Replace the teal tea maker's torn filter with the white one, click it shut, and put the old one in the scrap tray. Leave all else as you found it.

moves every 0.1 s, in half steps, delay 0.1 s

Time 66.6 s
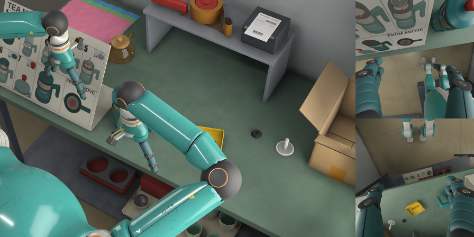C551 R474828485499600500427499568126t500425646i512574647m488574647e528783434 L420829550501600499573499432126t500575645i512426647m488426647e346785549

hold
B501498503
B502494510
B505489521
B508483531
B510478540
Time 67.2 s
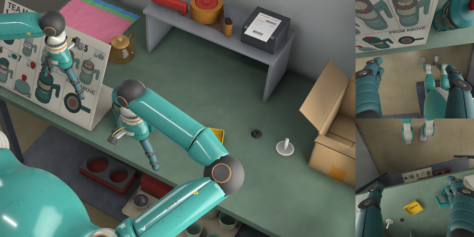C551 R474828487499600500424499565126t500425646i512574647m488574647e530783437 L417829549501600499576499435126t500575645i512426647m488426647e344785546

B512474548
B514470554
B516468559
B517467562
B517465564
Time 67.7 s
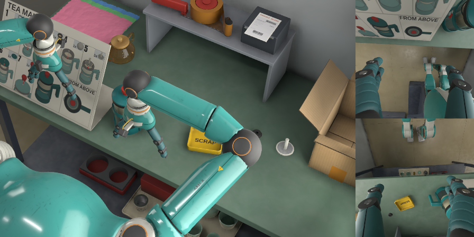C551 R477828495499600500413499549126t500425646i512574647m488574647e541783456 L410829545501600500587499451126t500575645i512426647m488426647e338785529

B516466563
B516467561
B515469557
B514472551
B512476544
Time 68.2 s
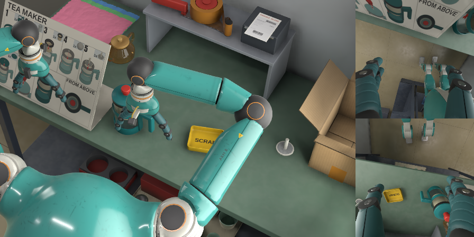C551 R479828506499600499404499527126t500425646i512574647m488574647e550783483 L402829539501600500596499473126t500575645i512426647m488426647e336785506

B509480537
B506486527
B504491517
hold
hold
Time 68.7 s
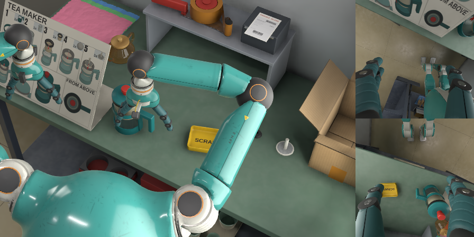C551 R479828511499600499401499517126t500425646i512574647m488574647e551783498 L398829535501600500599499483126t500575645i512426647m488426647e336785495

hold
hold
hold
hold
R495490511492508500500t500503500i500499500m500499500 L523502500t500492500i500509500m500509500
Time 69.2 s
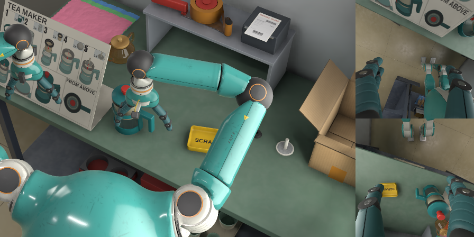C551 R478828511499600499401499517126t500425646i512574647m488574647e551783498 L398829535501600500599499483126t500575645i512426647m488426647e336785494

R485480523483518501500t500510503i500493502m500493502 L546504501t500488500i500512500m500512500
R475482537476526504500t500503500i500497500m500497500 L567506505500502500500t500489500i500511500m500511500
R468488547471532506500t500507502i500494502m500494502 L581506509t500491500i500511500m500511500
R464496554471534508500t500519503i500486503m500486503 L587506510500504500500t500493500i500511500m500511500e562470547
R465502557470536510500t500501500i500499500m500499500 L586506512t500494500i500511500m500511500
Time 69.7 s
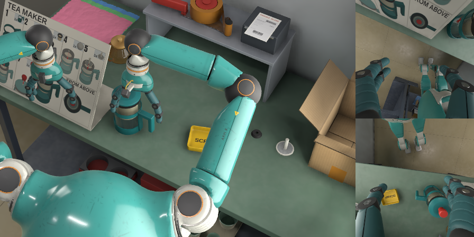C551 R472824520493598480407501538117t500434648i512567648m488567648e545784502 L414831536501600500598499482101t500560646i512442647m488442647e345781503

R469508558471534513500t500506501i500494501m500494501 L585504516500504500500t500494500i500511500m500511500
R473510559473534513500t500488496i500507497m500507497 L584502518t500494500i500511500m500511500
R479514559475534516500 L583502522501504498500t500493500i500511500m500511500
R485520560474534518500 L582500526t500492500i500504500m500504500
R491524560476534520500i500504499m500503499e492536512 L581500529502502501500t500491500i500505500m500505500e579488531
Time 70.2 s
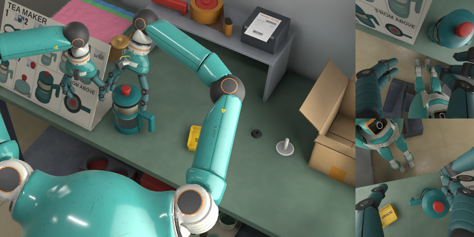C551 R465826536471587461424504565118t500432646i512566647m488567647e535793509 L437831541500600499598500478075t500550646i512459647m488459647e365776515

R502528559477534521500 L580500533502504501500t500491500e582488526
R513532556479534521500 L576498538t500500499
R523534552481534524500 L569498541500502500500t500489498i500512498m500512498
R532534547482536526500 L556500537500502500500t500498500i500502500m500502500
R538536540482536526500 L541502531t500486499i500507499m500507499
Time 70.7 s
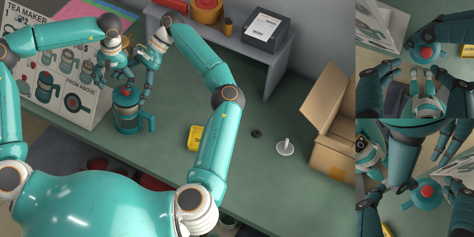C551 R467834551441569458447507585122t500430645i512569647m488569647e537805512 L458831551499600499597500476055t500539645i512467646m488467646e387775522

R545536532484534527500 L520500518t500501500i500494500m500494500
R547534526488534528500e567570476 L505500505i500495500m500495500
R541530516491528524500e560566473
R533522509493520517500e543552475
R518510503497512510500
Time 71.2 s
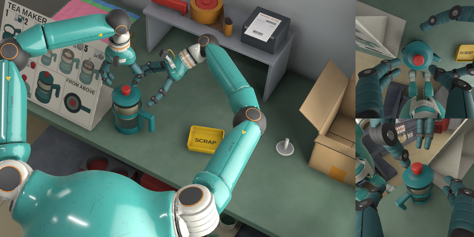C551 R478842558417547472472508596122t500430645i512569647m488569647e553821506 L462831554500600500597500476059t500538645i512463646m488463646e393776524

R504504501
hold
R500500500
R496502499t500506500i500496500m500496500 L500504500t500496500i500504500m500504500
R478510498 L506516502t500495500i500505500m500505500
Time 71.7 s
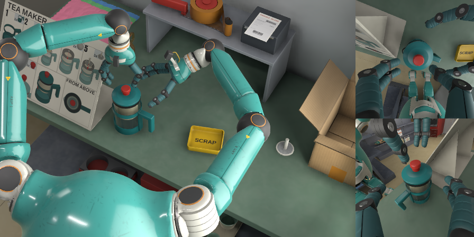C551 R479843559414545474476508597122t500430645i512569647m488568647e556825504 L461831554500600500597500476059t500539645i512462646m488462646e393776524

R455518496t500505500i500496500m500496500 L512532503
R452522493t500503500i500496500m500496500 L512536503t500496500i500505500m500505500
R457520492i500496499m500496499 L506530500t500496500i500505500m500505500
R465516492t500502500i500496500m500496500 L502526499t500496500i500505500m500505500
R474512490t500502500i500496500m500496500 L502520501t500496500i500505500m500505500
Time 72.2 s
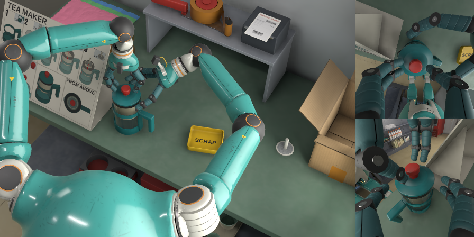C551 R469848557415545474475508597107t500437645i512561647m488561647e553828506 L464839554499600500597500476045t500532645i512470646m488470646e395779526

R483510493t500503500i500495500m500495500 L500514500t500496500i500505500m500505500
R488506497t500503500m500495500 L500510500t500496500i500505500m500505500
R492502498t500503500i500495500m500495500 Lt500496500i500505500m500505500
Rt500503500i500495500m500495500 Lt500496500i500505500m500504500
Rt500503500i500495500m500495500 Lt500496500i500505500m500505500
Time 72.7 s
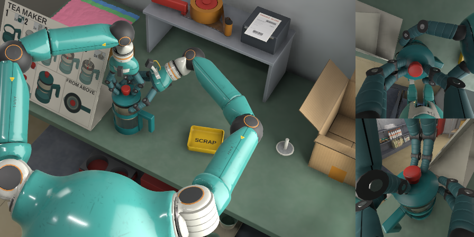C551 R465850556414545474475508597096t500442645i512555647m488554647e552830506 L464842554500600500597500476033t500526645i512476646m488476646e395781526

Rt500504500i500495500m500495500 Lt500496500i500505500m500505500
Rt500504500i500495500m500495500 Lt500496500i500505500m500505500
Rt500504500i500499500m500495500 Lt500498500i500505500m500505500
Rt500504500i500501500m500500501 Lt500501500i500505500m500505500
Rt500502500m500501500 Li500505500m500505500
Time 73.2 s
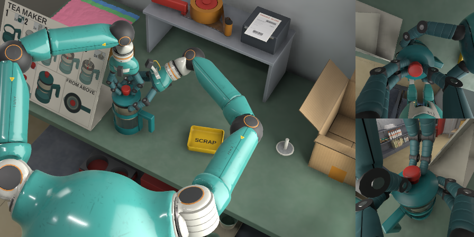C551 R465850556414545474475508597087t500447645i512552646m488549646e552830506 L464842554500600500597500476024t500523646i512481647m488483646e394781526

Rt500512500i500489500m500489500 Li500506500m500505500
Rt500525498i500477499m500477498 Lm500505500
Rt500536495i500470497m500469496 Li500506500m500501500
Rm500472496 Li500506500
R500500500t500537493i500469496m500471496 Li500507500
Li500507499
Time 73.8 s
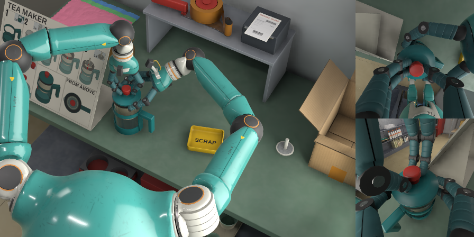C551 R465850556414545474476508597081t500450646i512550646m488546646e552830506 L463841555499600500597501476023t500526646i512486648m488486647e394780526

Li500508499
Li500509499
R498506499 L502502499i500504498m500501499
R498512499 L503494497t500486496i500513494m500510496
R500516500 L502472499t500474490i500521490m500519492
R500520500 L502450499t500467484i500527486m500525488
R500512500 L500460500
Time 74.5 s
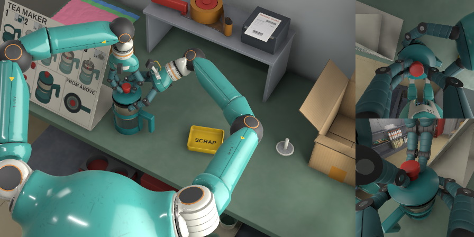C551 R465850556414544475475508597081t500450645i512550646m488546646e552830506 L464837554499600500597500476018t500523645i512489647m488489646e395780526

R500506500 L499484502i500527486
R500504500
L502498501
hold
hold
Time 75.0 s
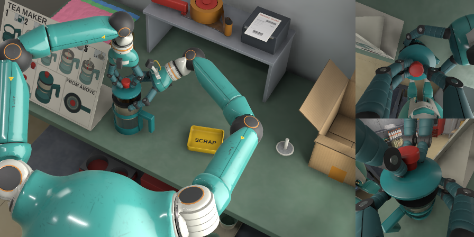C551 R465850556414545474475508597081t500450645i512550646m488546646e552830506 L464833554500600500597500476016t500522645i512489647m488490646e395778525

R500500500t500528497i500476499m500478498 L499498502
R500494500t500510500i500492500m500493500e499490504 L499496502
R500492500t500499500i500501500m500501500e499490504 L500494500
R502490501t500498500i500502500m500502500e500492500 Le500492494
R515488504t500498500i500503500m500503500 L501496498
R531484509t500497500i500504500m500504500
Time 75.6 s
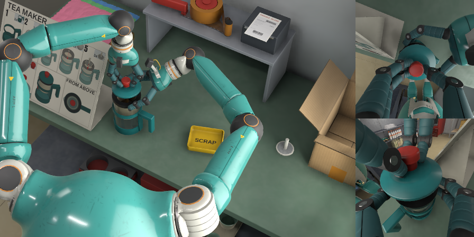C551 R465849556415545474475508597086t500448645i512552646m488548647e552829506 L464833554500600500597500476016t500522645i512489647m488490646e395777524

R548478516t500492500i500507500m500510500 L500498500
R562474518501500498500t500494500i500505500m500510500 L501494502500502500500
R563482512501502488500i500502500m500506500 L509488513500506500500
R560496502505506474500m500501500 L521488527500510500500
R569506493509510461500e546450471 L540500541500514500500
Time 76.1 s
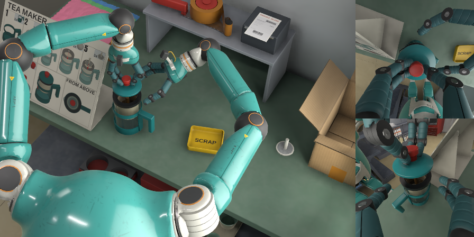C551 R478843560416548475477509597101t500441645i512558647m488559647e555825505 L465831555500600500597500474016t500522645i512489647m488490646e397777524

R583512486511514453500e554442463 L557512548500516500500
R590514482510514449500e548442462 L568520540500518500500
R589514480509514448500 L572524531500518500500
R587514479507514448500 L570536518500518500500
R590516478505514447500 L565550506502520501500
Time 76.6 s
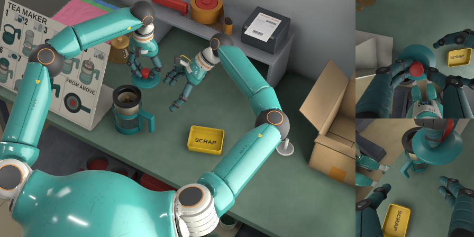C551 R501847556442581490492507599101t500441645i512558647m488559647e568811496 L480834566500600499591500460016t500522645i512489647m488490646e418784526

R587514479503514447500 L551562498502520499500
R585514479503514447500 L537572494501518498500
R585514479501514446500e510468480 L527580493501518498500
R587514479500512448500 L518582495502518501500
R585514479498512448500 L512582495500518500500
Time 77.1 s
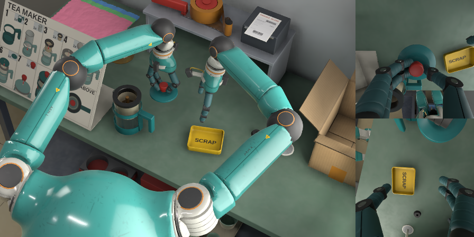C551 R526852550487599497509504600101t500441645i512558647m488559647e573802488 L493851566500600500583500444016t500522645i512489647m488490646e430795526

R587514479498514449500 L509580496500518500500
R587514479496510462500 L507568498500516500500
R590514478497506474500 L505550497500512500500
R593514474498504487500e530498461 L502532499
R593512474e535498450 L500522500
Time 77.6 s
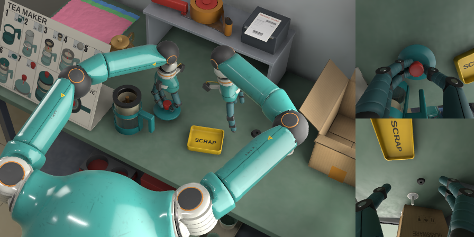C551 R551856544525597494520501598101t500441645i512558647m488559647e576800484 L495871565500600500573500432016t500522645i512489647m488490646e431805527

R592512476e533500449 L498518499
R594512477 L500514500
R593510474 L500510500
R590510476 L500510500500500500500
R576510480
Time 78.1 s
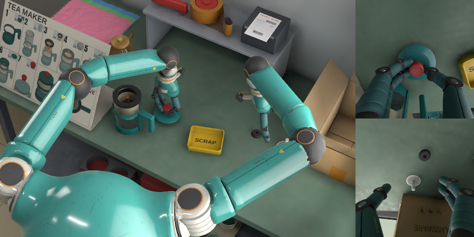C551 R576859537526596493520501598101t500441645i512558647m488559647e585800470 L495874564500600500573500432016t500523645i512489646m488490646e431807528

R554508486
R527504491
hold
hold
hold
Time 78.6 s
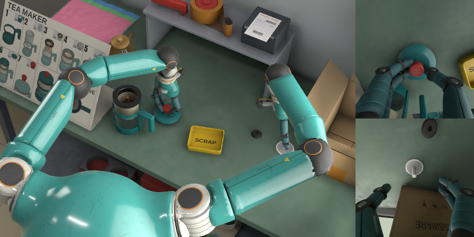C551 R589860533526596494520501598101t500441645i512558647m488559647e588801463 L495874564500600501573501432016t500523645i512489646m488490646e431807528

hold
R501502502
R501502504
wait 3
Rt500509500i500492500m500492500 L499506502t500484494i500514495m500511495
Rt500513500i500488500m500488500 L499504502t500501500i500501500m500501500
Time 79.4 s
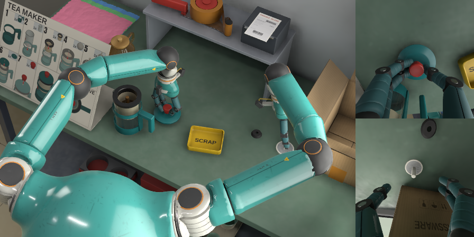C551 R589861533526596494520501598100t500441645i512558647m488558647e588801464 L495874564500600501573501432016t500523645i512489646m488490646e431807528

Ri500488500m500489500 L500502500t500501500i500499500m500499500
Rt500506500i500488500m500488500 L500500500t500502500i500496500m500497500
Rt500503500i500488500m500488500 L500498500t500502500i500495501m500496500
Rt500504500i500488500m500488500 L500494500t500506500i500488500m500488500
Rt500506500i500488500m500488500 L500484500i500484500m500485500
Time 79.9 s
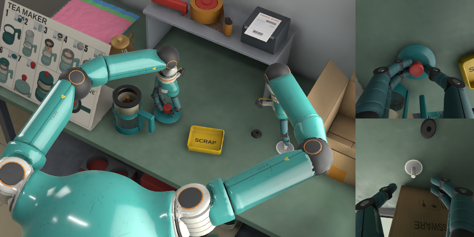C551 R589861533526596493520501598068t500454645i512539647m488540647e588801464 L495874565500600500573500432024t500527645i512486646m488486646e431807528

Rt500508500i500488500m500488500 L500476500t500502500i500484500m500486500
Rt500511500i500488500m500488500 L500466500t500498500i500489500m500491500
Rt500512500i500495500m500489500 L498462499t500495500i500498500m500499500
Rt500512500i500495500m500494500 L487456496500508500500t500496500i500504500m500503500
Rt500512500i500496500m500496500 L473450492500518500500e463460504
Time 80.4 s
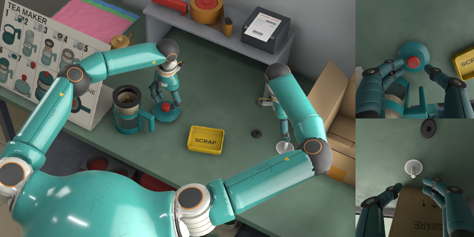C551 R589861533526596493520501598038t500468646i512524647m488523647e588801464 L495866564500600500572500431040t500528645i512470646m488471646e430803527

Rt500507498i500492498m500493498 L457440492498528499500e448454506
Rt500502500i500498500m500499500 L445430490498538499500e436448505
Rt500506499i500496499m500496499 L435428488500542500500e426456506
Rt500514496i500491497m500491497 L432428483500542500500e423458501
Rt500501500i500499500m500501500 L427444473498542501500e418466497
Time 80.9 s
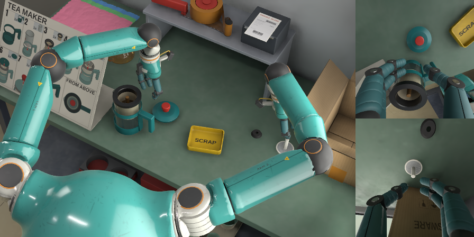C551 R589861533526596493520501598021t500479645i512518646m488517646e588800464 L481848562500600501547500412035t500526645i512474646m488474646e415791529

Ri500504501m500505501 L428452467498540501500e419470493
Rt500493503 L438468463499534502500e429476492
Ri500504501 L455486468500524500500
L476496483498512499500
hold
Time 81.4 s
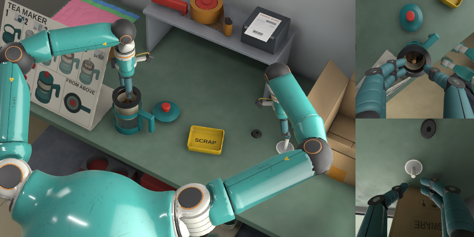C551 R589861533526596494520501598025t500478646i512520646m488520646e588800464 L465839553501600501518501402035t500526645i512474646m488474646e395784528

hold
hold
hold
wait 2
R501500498
hold
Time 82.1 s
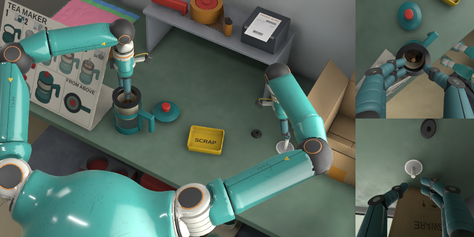C551 R589861533526596493520501598025t500478646i512520646m488520646e588801464 L464839553500600500518500402035t500526645i512474646m488474646e394784528

hold
hold
R501520496t500503499i500499500m500499500 L501514498t500492500i500508500m500508500
R502540492t500510497i500494499m500494499 L501530498t500489500i500512500m500512500
R502544492t500504499i500498500m500499500 L500534500t500489500i500512500m500512500
R504536495t500509497i500493498m500493498 L502530501t500497499i500502499m500502499
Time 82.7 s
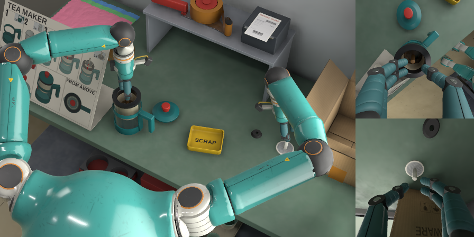C551 R589865532526596493521501598020t500482645i512519646m488519646e588802463 L464843553500600500518500402023t500520645i512480647m488480647e394785528

R503524497t500497502i500501501m500500501 L500526500t500487495i500510496m500510496
R502516499t500496502m500501501 L500524500t500499500i500501500m500501500
Rt500495502 L500520500t500489496i500510497m500509497
L500516500t500482491i500515494m500515494
L500512500t500477487i500518491m500519491
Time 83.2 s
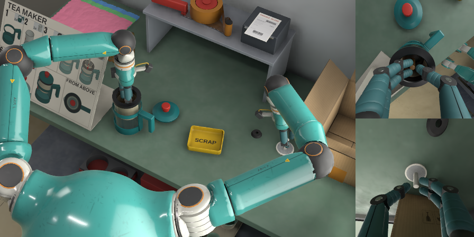C551 R590871531526596493521501598018t500482646i512517647m488517646e589803463 L465849553500600500518500402003t500510643i512490645m488489645e393788530

L500510500t500486492i500511495m500513495
Lt500495498i500504500m500505499
Lt500498500i500502501m500502500
L499506504t500499501i500501501m500501501
Lt500500501i500499501m500500501
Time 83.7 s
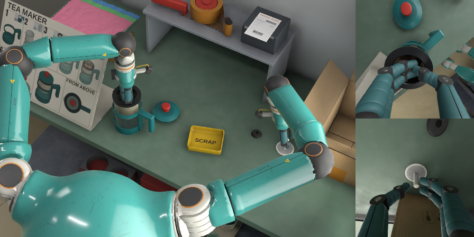C551 R590871531526596493521501598019t500482646i512517647m488517647e589803463 L465850553500600500518500402000t500502640i512498642m488498642e393789530

Rt500504500i500495500m500496500 Lt500502502i500497502m500498502
Rt500505500m500495500
Rt500505500i500494500m500495500
Rt500505500i500494500m500495500 Lm500498501
Rt500505500i500494500m500495500 Lt500502502
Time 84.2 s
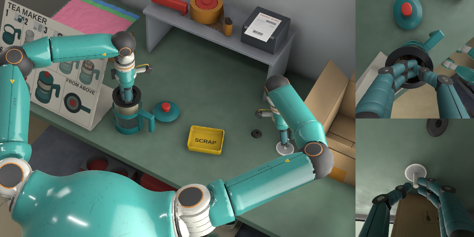C551 R590871531526596494521501598010t500486646i512513647m488513647e589803463 L465850553500600500518500402000t500503642i512497643m488497644e393789530

Rt500505500i500494500m500495500
Rt500500499i500499499m500495500
Rt500502499i500497499m500497500 L499500502
Rt500505498i500494498m500498499
Rt500506498i500495498 Lt500501501i500499501m500499501
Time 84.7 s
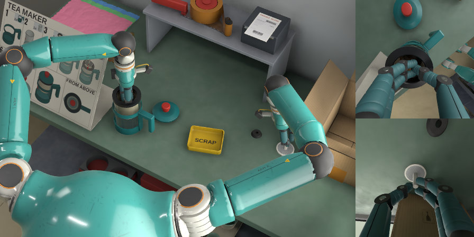C551 R590871531526596494521501598004t500488646i512510647m488507647e589803463 L465850553500600500518500402000t500503643i512497644m488497644e393789530

Rm500500499
Ri500495498
Rt500506498i500493498m500498499 Lt500503501i500498501m500498501
L499498502
L499494502
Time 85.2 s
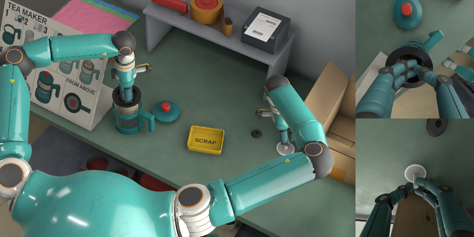C551 R590871531526596494521501598002t500490646i512510647m488507646e589803463 L465850553500600500518500402000t500504643i512496644m488496645e393789530

L501486502i500498501
L499478502
L499472502
L499468502t500500501i500501500m500501500
L502472501t500498500
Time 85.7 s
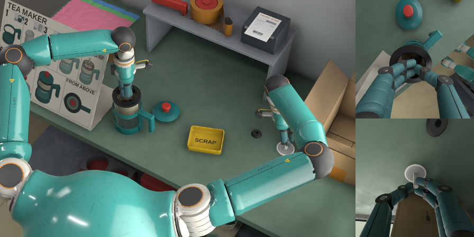C551 R590871531526596494521501598001t500490646i512510648m488506646e589803462 L464845553500600500518500402000t500506643i512495645m488495646e393787529

L500480500
L500490500t500499500
hold
hold
L499512504
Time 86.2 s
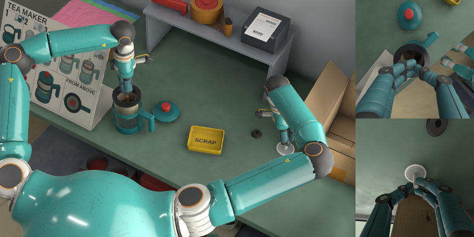C551 R590871531526596494521501598001t500490646i512510648m488506646e589803462 L465841553500600500518500402000t500505644i512495646m488495646e394785528

L498524506t500501500i500499500m500500499
L499530504t500504501i500497501m500497501
L499530502t500507501i500494501m500494501
L500526500
L500520500
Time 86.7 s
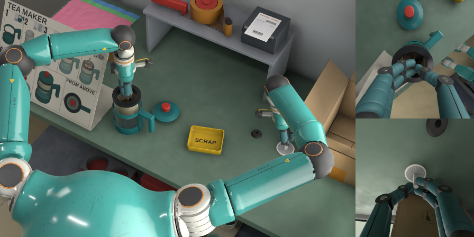C551 R590871531526596494521501598001t500490646i512510648m488506646e589803462 L464846554500600500518500402000t500509645i512492646m488492646e394788530

Ri500493497m500499500 L502516501
L500512500i500499500m500499500
L500508500
L499508502t500501501
Lt500502501i500498500m500498500
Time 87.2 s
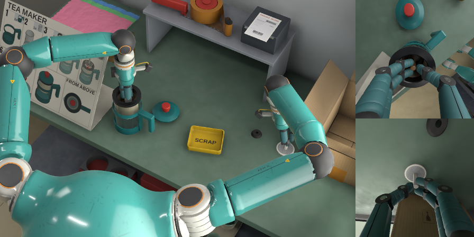C551 R590871531526596494521501598001t500490646i512510647m488506646e589803462 L465849554500600500518500402004t500511645i512490646m488490646e393790530

hold
L500508500i500497501m500497501
Lt500503501
Lt500501501i500498501m500498501
R499500502 Lt500497499i500501499m500502499
R499496502 Lt500496498i500502499
R499494502 Lm500503499
R500492500 Lt500497499m500502500
Li500501500
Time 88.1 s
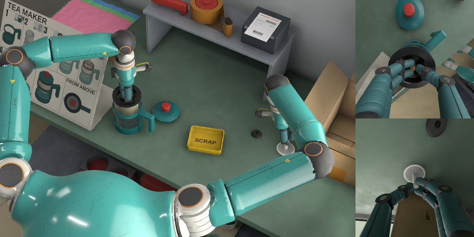C551 R590870531526596494521501598001t500490646i512510647m488506646e589803463 L465850554500600500518500402001t500509644i512491645m488491645e393790530

hold
L499502502
R498498501 L499498502
R495486503 L499486502
R489470503500496500500 L500472500
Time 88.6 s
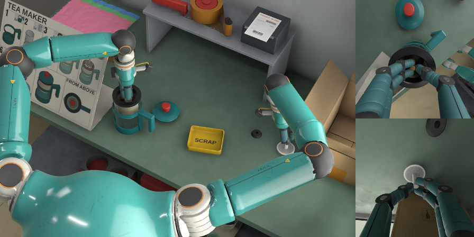C551 R590869531526596493521501598001t500490646i512510647m488506646e589803462 L465850554500600500518500402001t500509645i512491645m488491646e393790530

R464456509500482500500 L500458500e503474490
R440448514500464500500 L498450499t500497499i500502500
R424448518500454500500 L498446499
R418450518500452500500 L500448500
R415454519498450499500 L502448501m500503499
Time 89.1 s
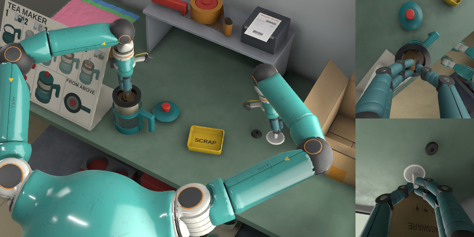C551 R578858534527596500497501600001t500490646i512510647m488506646e587800464 L464839554500600500518500402001t500509645i512491646m488491646e394784528

R413458519498450499500 L501448498
R413460519500450500500e482482526 L496446493500504500500
R413462519499450502500 L490450483500508500500
R412464518499450502500 L469478470500514500500
R410466518500450500500 L446510464500518500500
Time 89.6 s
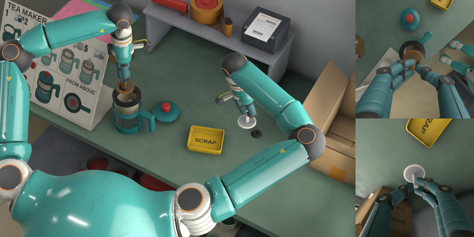C551 R554846540525596512452501588001t500490646i512510647m488506646e583796472 L463824552500600500515500401001t500509645i512491646m488491646e394779525

R408468517500450500500 L429526478500520500500e426508491
R408470517500450500500 L423526494500520500500e425510487
R410474516500450500500 L421522507499520502500
R410478516498450501500 L419520514499520502500
R408478517499452502500e459488540 L421516523498520499500
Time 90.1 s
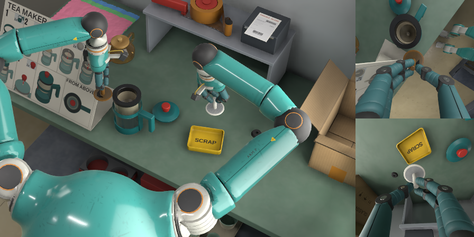C551 R529837545517596523416501555001t500490646i512510647m488506646e575793483 L445829548500600501497501400001t500509645i512491646m488491646e375781523

R406480517500452500500e455486539 L421512527498520499500
R406482517500450500500e451490542 L420508531499520502500
R406486517499450502500e451498542 L424508534499520502500
R406488515499450502500e449498540 L425506537499520502500
R404492514500450500500e445498538 L427504537499518502500
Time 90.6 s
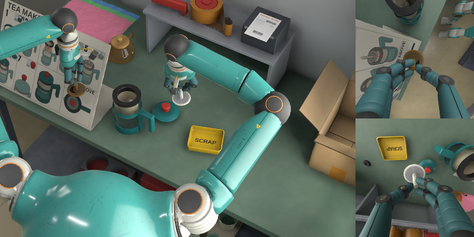C551 R503832550504596527401501511001t500490646i512510647m488506646e562791494 L424832556500600500478500403001t500509645i512491646m488491646e360786518

R402494516502450501500e441500537 L439502532500516500500
R404498514500450500500e440502535 L455502525500512500500
R404502514500450500500 L477502514
R407504513499452502500 L495500505
R424512510499462502500 L500500500502500501500
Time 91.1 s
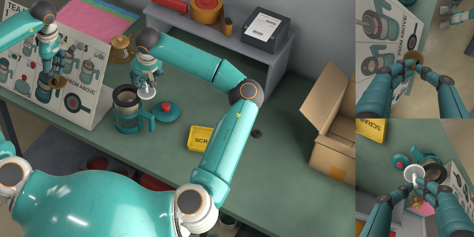C551 R476831554492596526407502464001t500490646i512510647m488506646e545791505 L410833564500600499466500406001t500509645i512491646m488491646e354789515

R445512505502476501500
R470506502502488501500
hold
hold
hold
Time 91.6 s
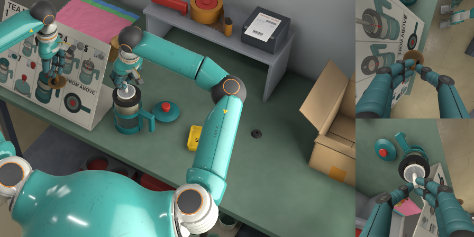C551 R463833556486596524416501445001t500490646i512510647m488506646e536793509 L409833564500600500466500406001t500509645i512491646m488491646e354789515

hold
hold
R499508502
R499516504
R499516502
R500514500
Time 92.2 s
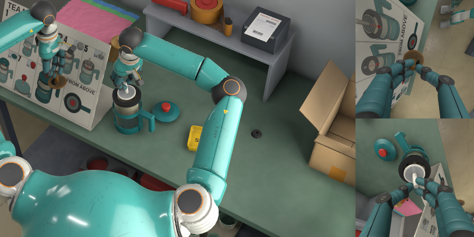C551 R463834556486596524416501446001t500490646i512510647m488506646e537794509 L410833564500600500466500406001t500509645i512491646m488491646e354789515

R500518500
R500522500
R502530501
R502538501e508512500
R502540501i500492497m500501500
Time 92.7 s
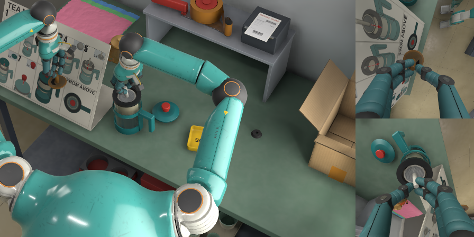C551 R463840556486596524416501446001t500490646i512510647m488506646e538797510 L410833564500600500466500406001t500509645i512491646m488491646e354789515

R504532501
R502524501
R502514501
R500508500t500503499i500494498
hold
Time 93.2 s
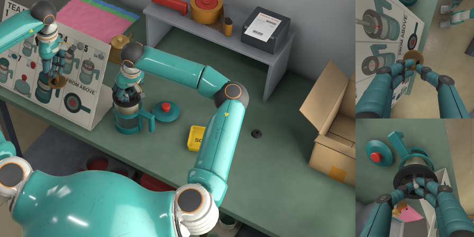C551 R463848556486596524416501446001t500490646i512510648m488507646e539800510 L410833564500600500466500406001t500509645i512491646m488491646e354789515

Rt500504498i500493497m500499500
Rt500505498
Rt500504499i500495498
R501500498t500501500i500498500
R501498498t500499500i500501500m500501500
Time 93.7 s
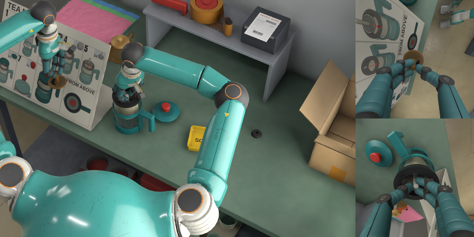C551 R463848556486596524416501446001t500490646i512509647m488507646e539801510 L410833564500600500466500406001t500509645i512491646m488491646e354789515

R500496500t500498500i500502500m500503500
R499492502t500497500i500504500m500505500
R500486500t500496500i500504500m500506500
R500478500t500494499i500507499m500508500
R500466500i500504499
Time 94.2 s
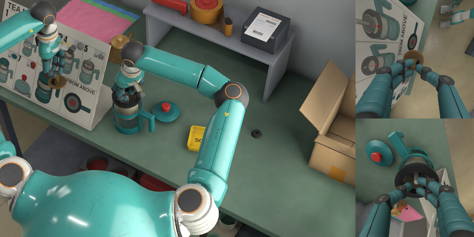C551 R463847556486596524416501446009t500486646i512513648m488511646e539800510 L410833564500600500466500406001t500509645i512491646m488491646e354789515

R500458500
R500470500t500499500
hold
hold
hold
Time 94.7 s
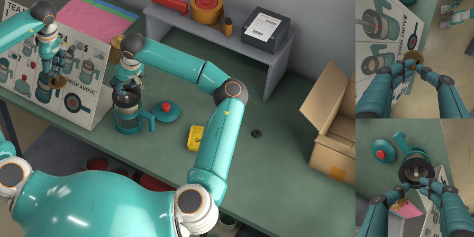C551 R464839556486596524416501446019t500481646i512517647m488517646e538797510 L410833564500600500466500406001t500509645i512491646m488491646e354789515

hold
R520498512496514499500t500496500i500504500m500505501
R543500525493528496500t500488500i500513500m500513501
R563504535491540495500t500480500i500520500m500520500
R576508540488550497500e512496495
R579516545487552496500e507502498
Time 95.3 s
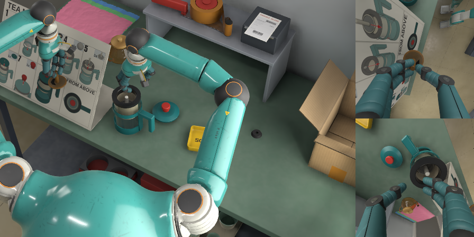C551 R472840561492597521407501462041t500470646i512528647m488528647e539796509 L409833564500600500466500406001t500509645i512491646m488491646e354789515

R576526547487552496500e499506502
R568544545486554498500m500502500
R556556537485554500500
R535574510487552502500
R516578486489552503500
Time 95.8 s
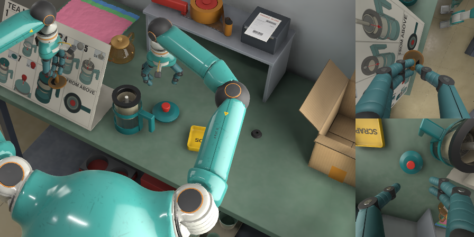C551 R492849572501600509401500512060t500461646i512538647m488538647e539800510 L410833564500600500466500406001t500509645i512491646m488491646e354789515

R506564471491542502500
R501544469493532502500
R498522479495516503500
hold
R500500500500500500500
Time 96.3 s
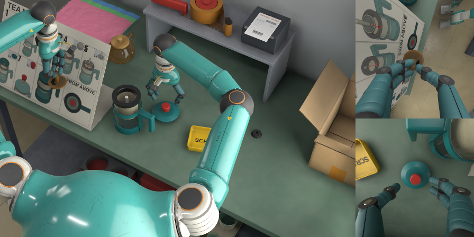C551 R494864566500600500410500545060t500461646i512538647m488538647e543808510 L410833564500600500466500406001t500509645i512491646m488491646e354789515

hold
R500502500t500504500i500496500m500496500
R498518501t500505500i500495500m500495500
R497534503t500505500i500495500m500495500
R497538503t500505500i500495500m500495500e497516503
R497534503t500505500i500495500m500495500e498508501
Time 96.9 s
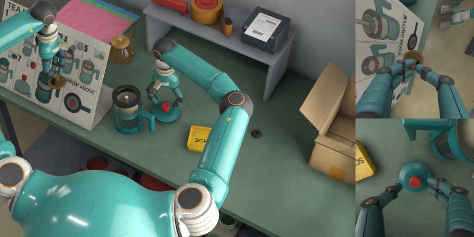C551 R493869567500600500411500545051t500466646i512533647m488533647e543810510 L410833564500600500466500406001t500509645i512491646m488491646e354789515

R498528501t500505500i500494500m500495500e500510500
R500522500t500505500i500494500m500495500
R500516500t500505500i500494500m500495500
R500510500t500505500i500494500m500495500
Rt500505500i500494500m500495500
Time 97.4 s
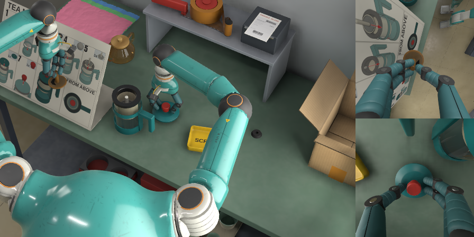C551 R493875567500600500411500545035t500473646i512525647m488526647e543813511 L410833564500600500466500406001t500509645i512491646m488491646e354789515

Rt500505500i500494500m500495500
Rt500501500i500494500m500495500
Ri500493499m500495500
Ri500493499m500495500
Ri500493499m500495500
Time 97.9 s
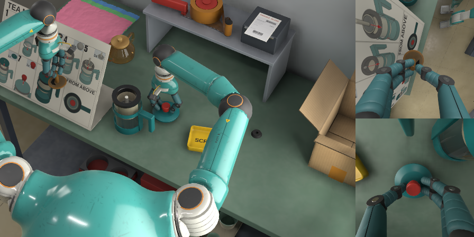C551 R493875567500600500411500545027t500475646i512520647m488519647e543813511 L409833564500600500466500406001t500509645i512491646m488491646e354789515

Ri500494500m500495500
Ri500495500m500495500
Ri500495500m500494500
R502502501i500494500m500494500
R504486501i500494500m500494500
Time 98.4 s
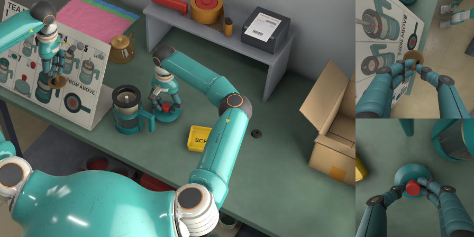C551 R493875567500600500410500545022t500475646i512513647m488514647e543813511 L409833564500600500466500406001t500509645i512491646m488491646e354789515

R506462502t500514495i500492496m500491496
R510430503500494500500t500527489i500484492m500484492
R512408503500488500500t500535482i500478487m500477487
R504398499500486500500t500533484e493446494
R490398491498486499500i500477488m500476488
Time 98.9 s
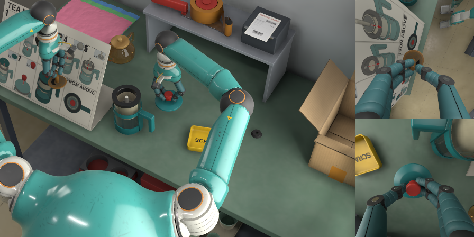C551 R495858567500600500408500539016t500478645i512510646m488512646e543807510 L410833564500600500466500406001t500509645i512491646m488491646e354789515

R470406483500488500500i500478489
R450418477500488500500
R435428473500486500500
R423440472500486500500
R415454471498490499500e439466501
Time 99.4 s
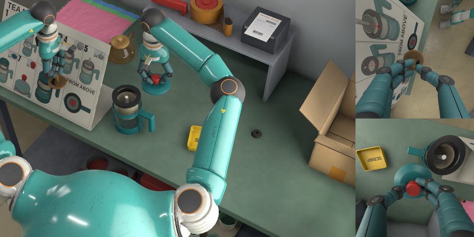C551 R483835562500600500404499527015t500478645i512510646m488511646e536795510 L410833564500600500466500406001t500509645i512491646m488491646e354788515

R413466471498492499500e435472502
R424478474
R443488482
R469494491
hold
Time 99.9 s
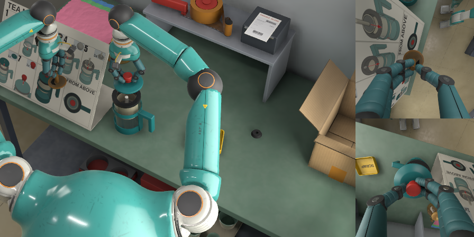C551 R463828555500600499403500522015t500478645i512510646m488511646e521789511 L409833564500600500466500406001t500509645i512491646m488491646e354789515

R500500500
hold
R500504500
R496524501
R494544500
R494548500
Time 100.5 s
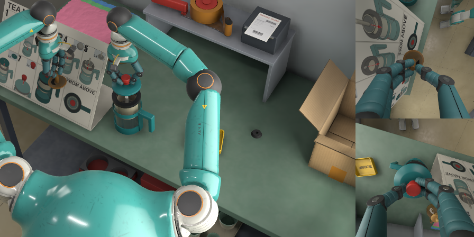C551 R462832555500600499403500523015t500478645i512510646m488511646e520790511 L410833564500600500466500406001t500509645i512491646m488491646e354789515

R498538501502500501500
R498526501
R500518500
R500516500
R500516500
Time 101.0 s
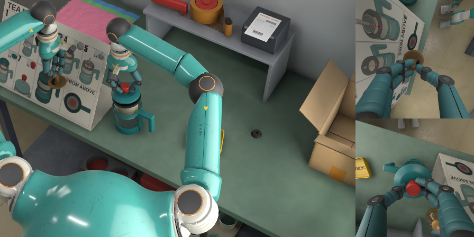C551 R461840556500600500403500522015t500478645i512510646m488511646e522795513 L410833564500600500466500406001t500509645i512491646m488491646e354789515

R500514500
R500514500
R500516500
R502520501e499502502
R502520501
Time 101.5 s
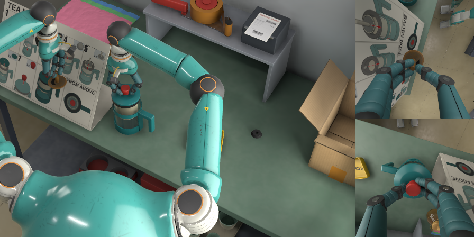C551 R461842556499600501403499523015t500478645i512509645m488511646e522796513 L410833564500600500466500406001t500509645i512491646m488491646e354789515

R500522500
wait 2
R502514501
R502506501
R500498500
R500492500
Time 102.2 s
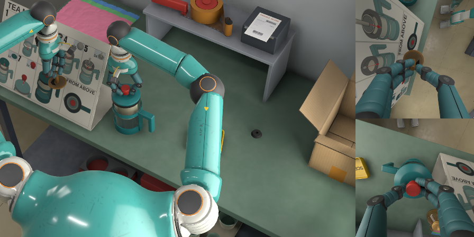C551 R461842556499600501403499522015t500478645i512509645m488511646e522796513 L409833564500600500466500406001t500509645i512491646m488491646e354789515

hold
hold
hold
R500502500t500524490i500483492m500482492
R500506500t500509498i500494498m500494498
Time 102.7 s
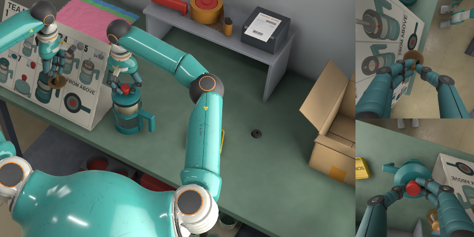C551 R461841556500600500403500522015t500478645i512510646m488511646e522795513 L410833564500600500466500406001t500509645i512491646m488491646e354789515

R500506500t500499500i500501500m500501500
R500500500t500498500i500502500m500502500
R500498500t500498499i500503500m500503500
R500494500t500497499i500504500m500504500
R500484500t500493500i500515501m500514501
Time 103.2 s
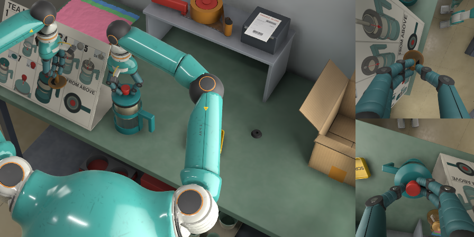C551 R462842556500600500403500523022t500474645i512512646m488514646e522796513 L410833564500600500466500406001t500509645i512491646m488491646e354789515

R500474500t500495500i500517500m500515500
R500466500t500499500i500511500
R502466499500498500500t500503500i500503500m500503500 L504498499
R513480483500490500500t500504500m500499500 L520486489
R524498467500480500500 L538470476
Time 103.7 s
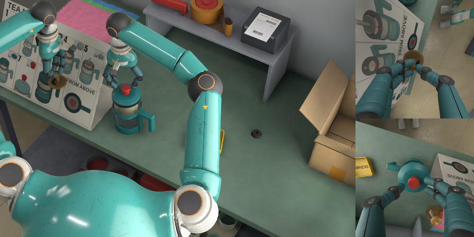C551 R462834555500600500402500521039t500471645i512527646m488528646e521792512 L410832564500600500466500406001t500509645i512491646m488491646e354789515

R535512450500468500500m500498500e561498490 L562462464500498500500
R543516437498460499500e570502487 L579460458500496500500
R544516434498464499500 L587466456498496499500
R541514431498472499500 L593474460499496498500e556472516
R541510431498484499500 L596480463501494498500
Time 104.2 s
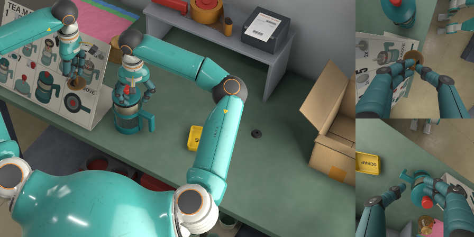C551 R472837539500600500400500491035t500473645i512526646m488525646e537793509 L429823553500600500468500405001t500509645i512491646m488491646e363783519

R541506431 L598486463500494500500
R539502430 L599494468500494500500
R539498428 L600500470501494498500e577486516
R539492428 L601506473499496498500e580486510
R537486429 L601510475499496498500
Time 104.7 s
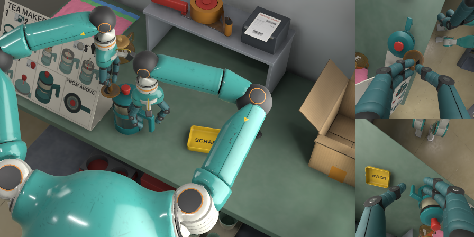C551 R483838520500600500401500486035t500473645i512526646m488525646e553793502 L456821543500600500473500404001t500509645i512491646m488491646e383778523

R534476431500500500500e540478463 L602516479501494498500
R533466435e536472460 L601522483501494498500
R527456441e527470464 L598528484501496498500
R523450448 L598532486501496498500
R517450463 L596536490501494498500
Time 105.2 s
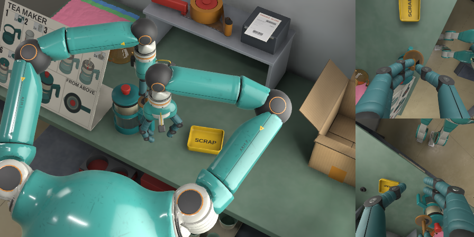C551 R491829502500600501401500486035t500473645i512526646m488525646e563787492 L484826538501600500478500402001t500509645i512491646m488491646e407778524

R512460479 L594542492500494500500
R507476491 L593548495500494500500
L590552499501496498500
L585558499501496498500
L579564500501494498500
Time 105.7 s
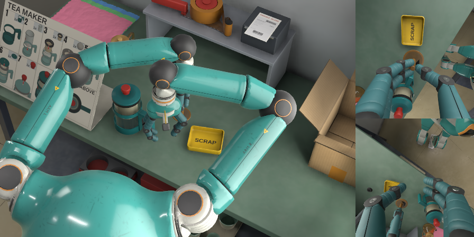C551 R493822498500600500401500486035t500473645i512526646m488525646e565783488 L509839536501600499483499401001t500509645i512491646m488491646e433786521

L572572502502494499500
L563576504502496499500
L545570504501496498500
L526556505
L511530505
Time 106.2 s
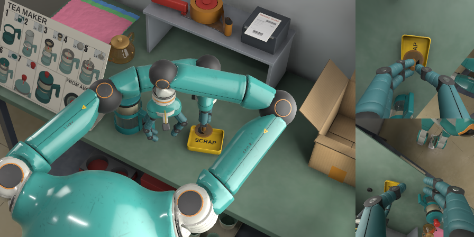C551 R494822498500600500401500486035t500473645i512526646m488525646e565783488 L526858537502600499488499401001t500509645i512491646m488491646e454801512

hold
hold
L500500500
L500504500
L497518497
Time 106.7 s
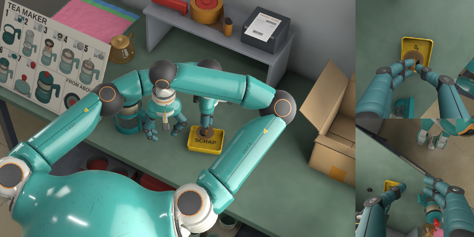C551 R493822498500600500401500486035t500473645i512526646m488525646e565783488 L527861537502600500488500401001t500509645i512491646m488491646e455804511

L495534495
L497538495
L499532496
L501522498
L498514499
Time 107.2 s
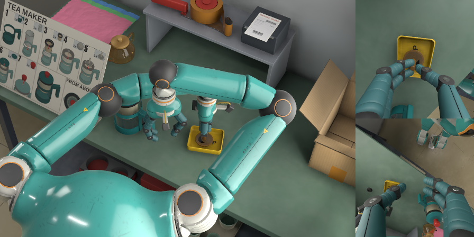C551 R493822498500600500401500486035t500473645i512526646m488525646e565783488 L526869536502600500488500401001t500509645i512491646m488491646e453807513

L500508500
L500504500
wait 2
L500504500t500497499i500502499m500502499
L500506500t500501500i500498500m500499500
L500508500t500508500i500492500m500492500
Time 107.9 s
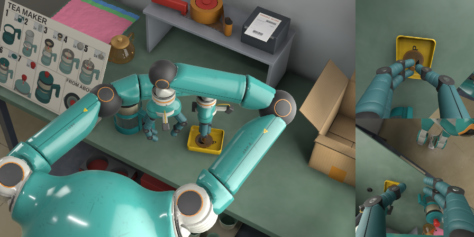C551 R493822498500600500401500486035t500473645i512526646m488525646e565783488 L526870536502600500488500401001t500509645i512492646m488491646e453807513

L500510500t500512501i500488501m500488501
Lt500511501i500489501m500489501
L500502500
hold
Li500499500
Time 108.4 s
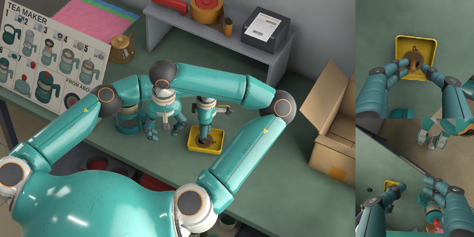C551 R493822498500600500401500486035t500473645i512526646m488525646e565783488 L526871536502600500488500401026t500522646i512479647m488479647e453808514

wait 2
L500486500
L500470500
L500450500
L498436499
L498424501
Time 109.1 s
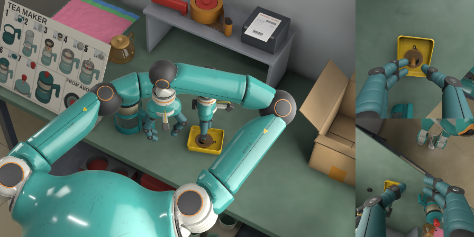C551 R493822498500600500401500486035t500473645i512526646m488525646e565783488 L526865536502600500488500401027t500522646i512479647m488479647e453805513

L498422501
L498434499
L499454498
L500476500
hold
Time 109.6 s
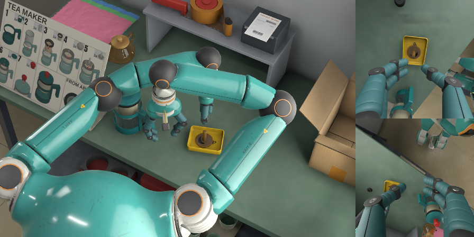C551 R493822498500600500401500486035t500473645i512526646m488525646e565783488 L525847536502600500488500401027t500522646i512479647m488479647e454797510

hold
hold
hold
hold
hold
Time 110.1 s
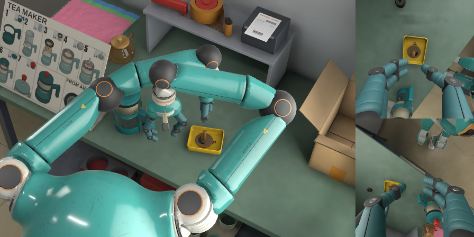C551 R493822498500600500401500486035t500473645i512526646m488525646e565783488 L525846536502600500488500401027t500522646i512479647m488479647e455797509

hold
hold
hold
hold
hold
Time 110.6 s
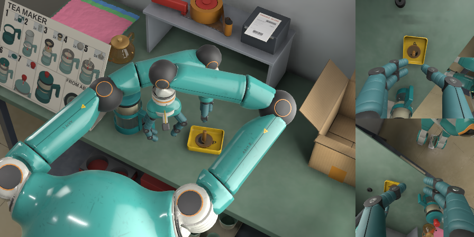C551 R493822498500600500401500486035t500473645i512526646m488525646e565783488 L525846536502600500488500401027t500522646i512479647m488479647e455797509

done
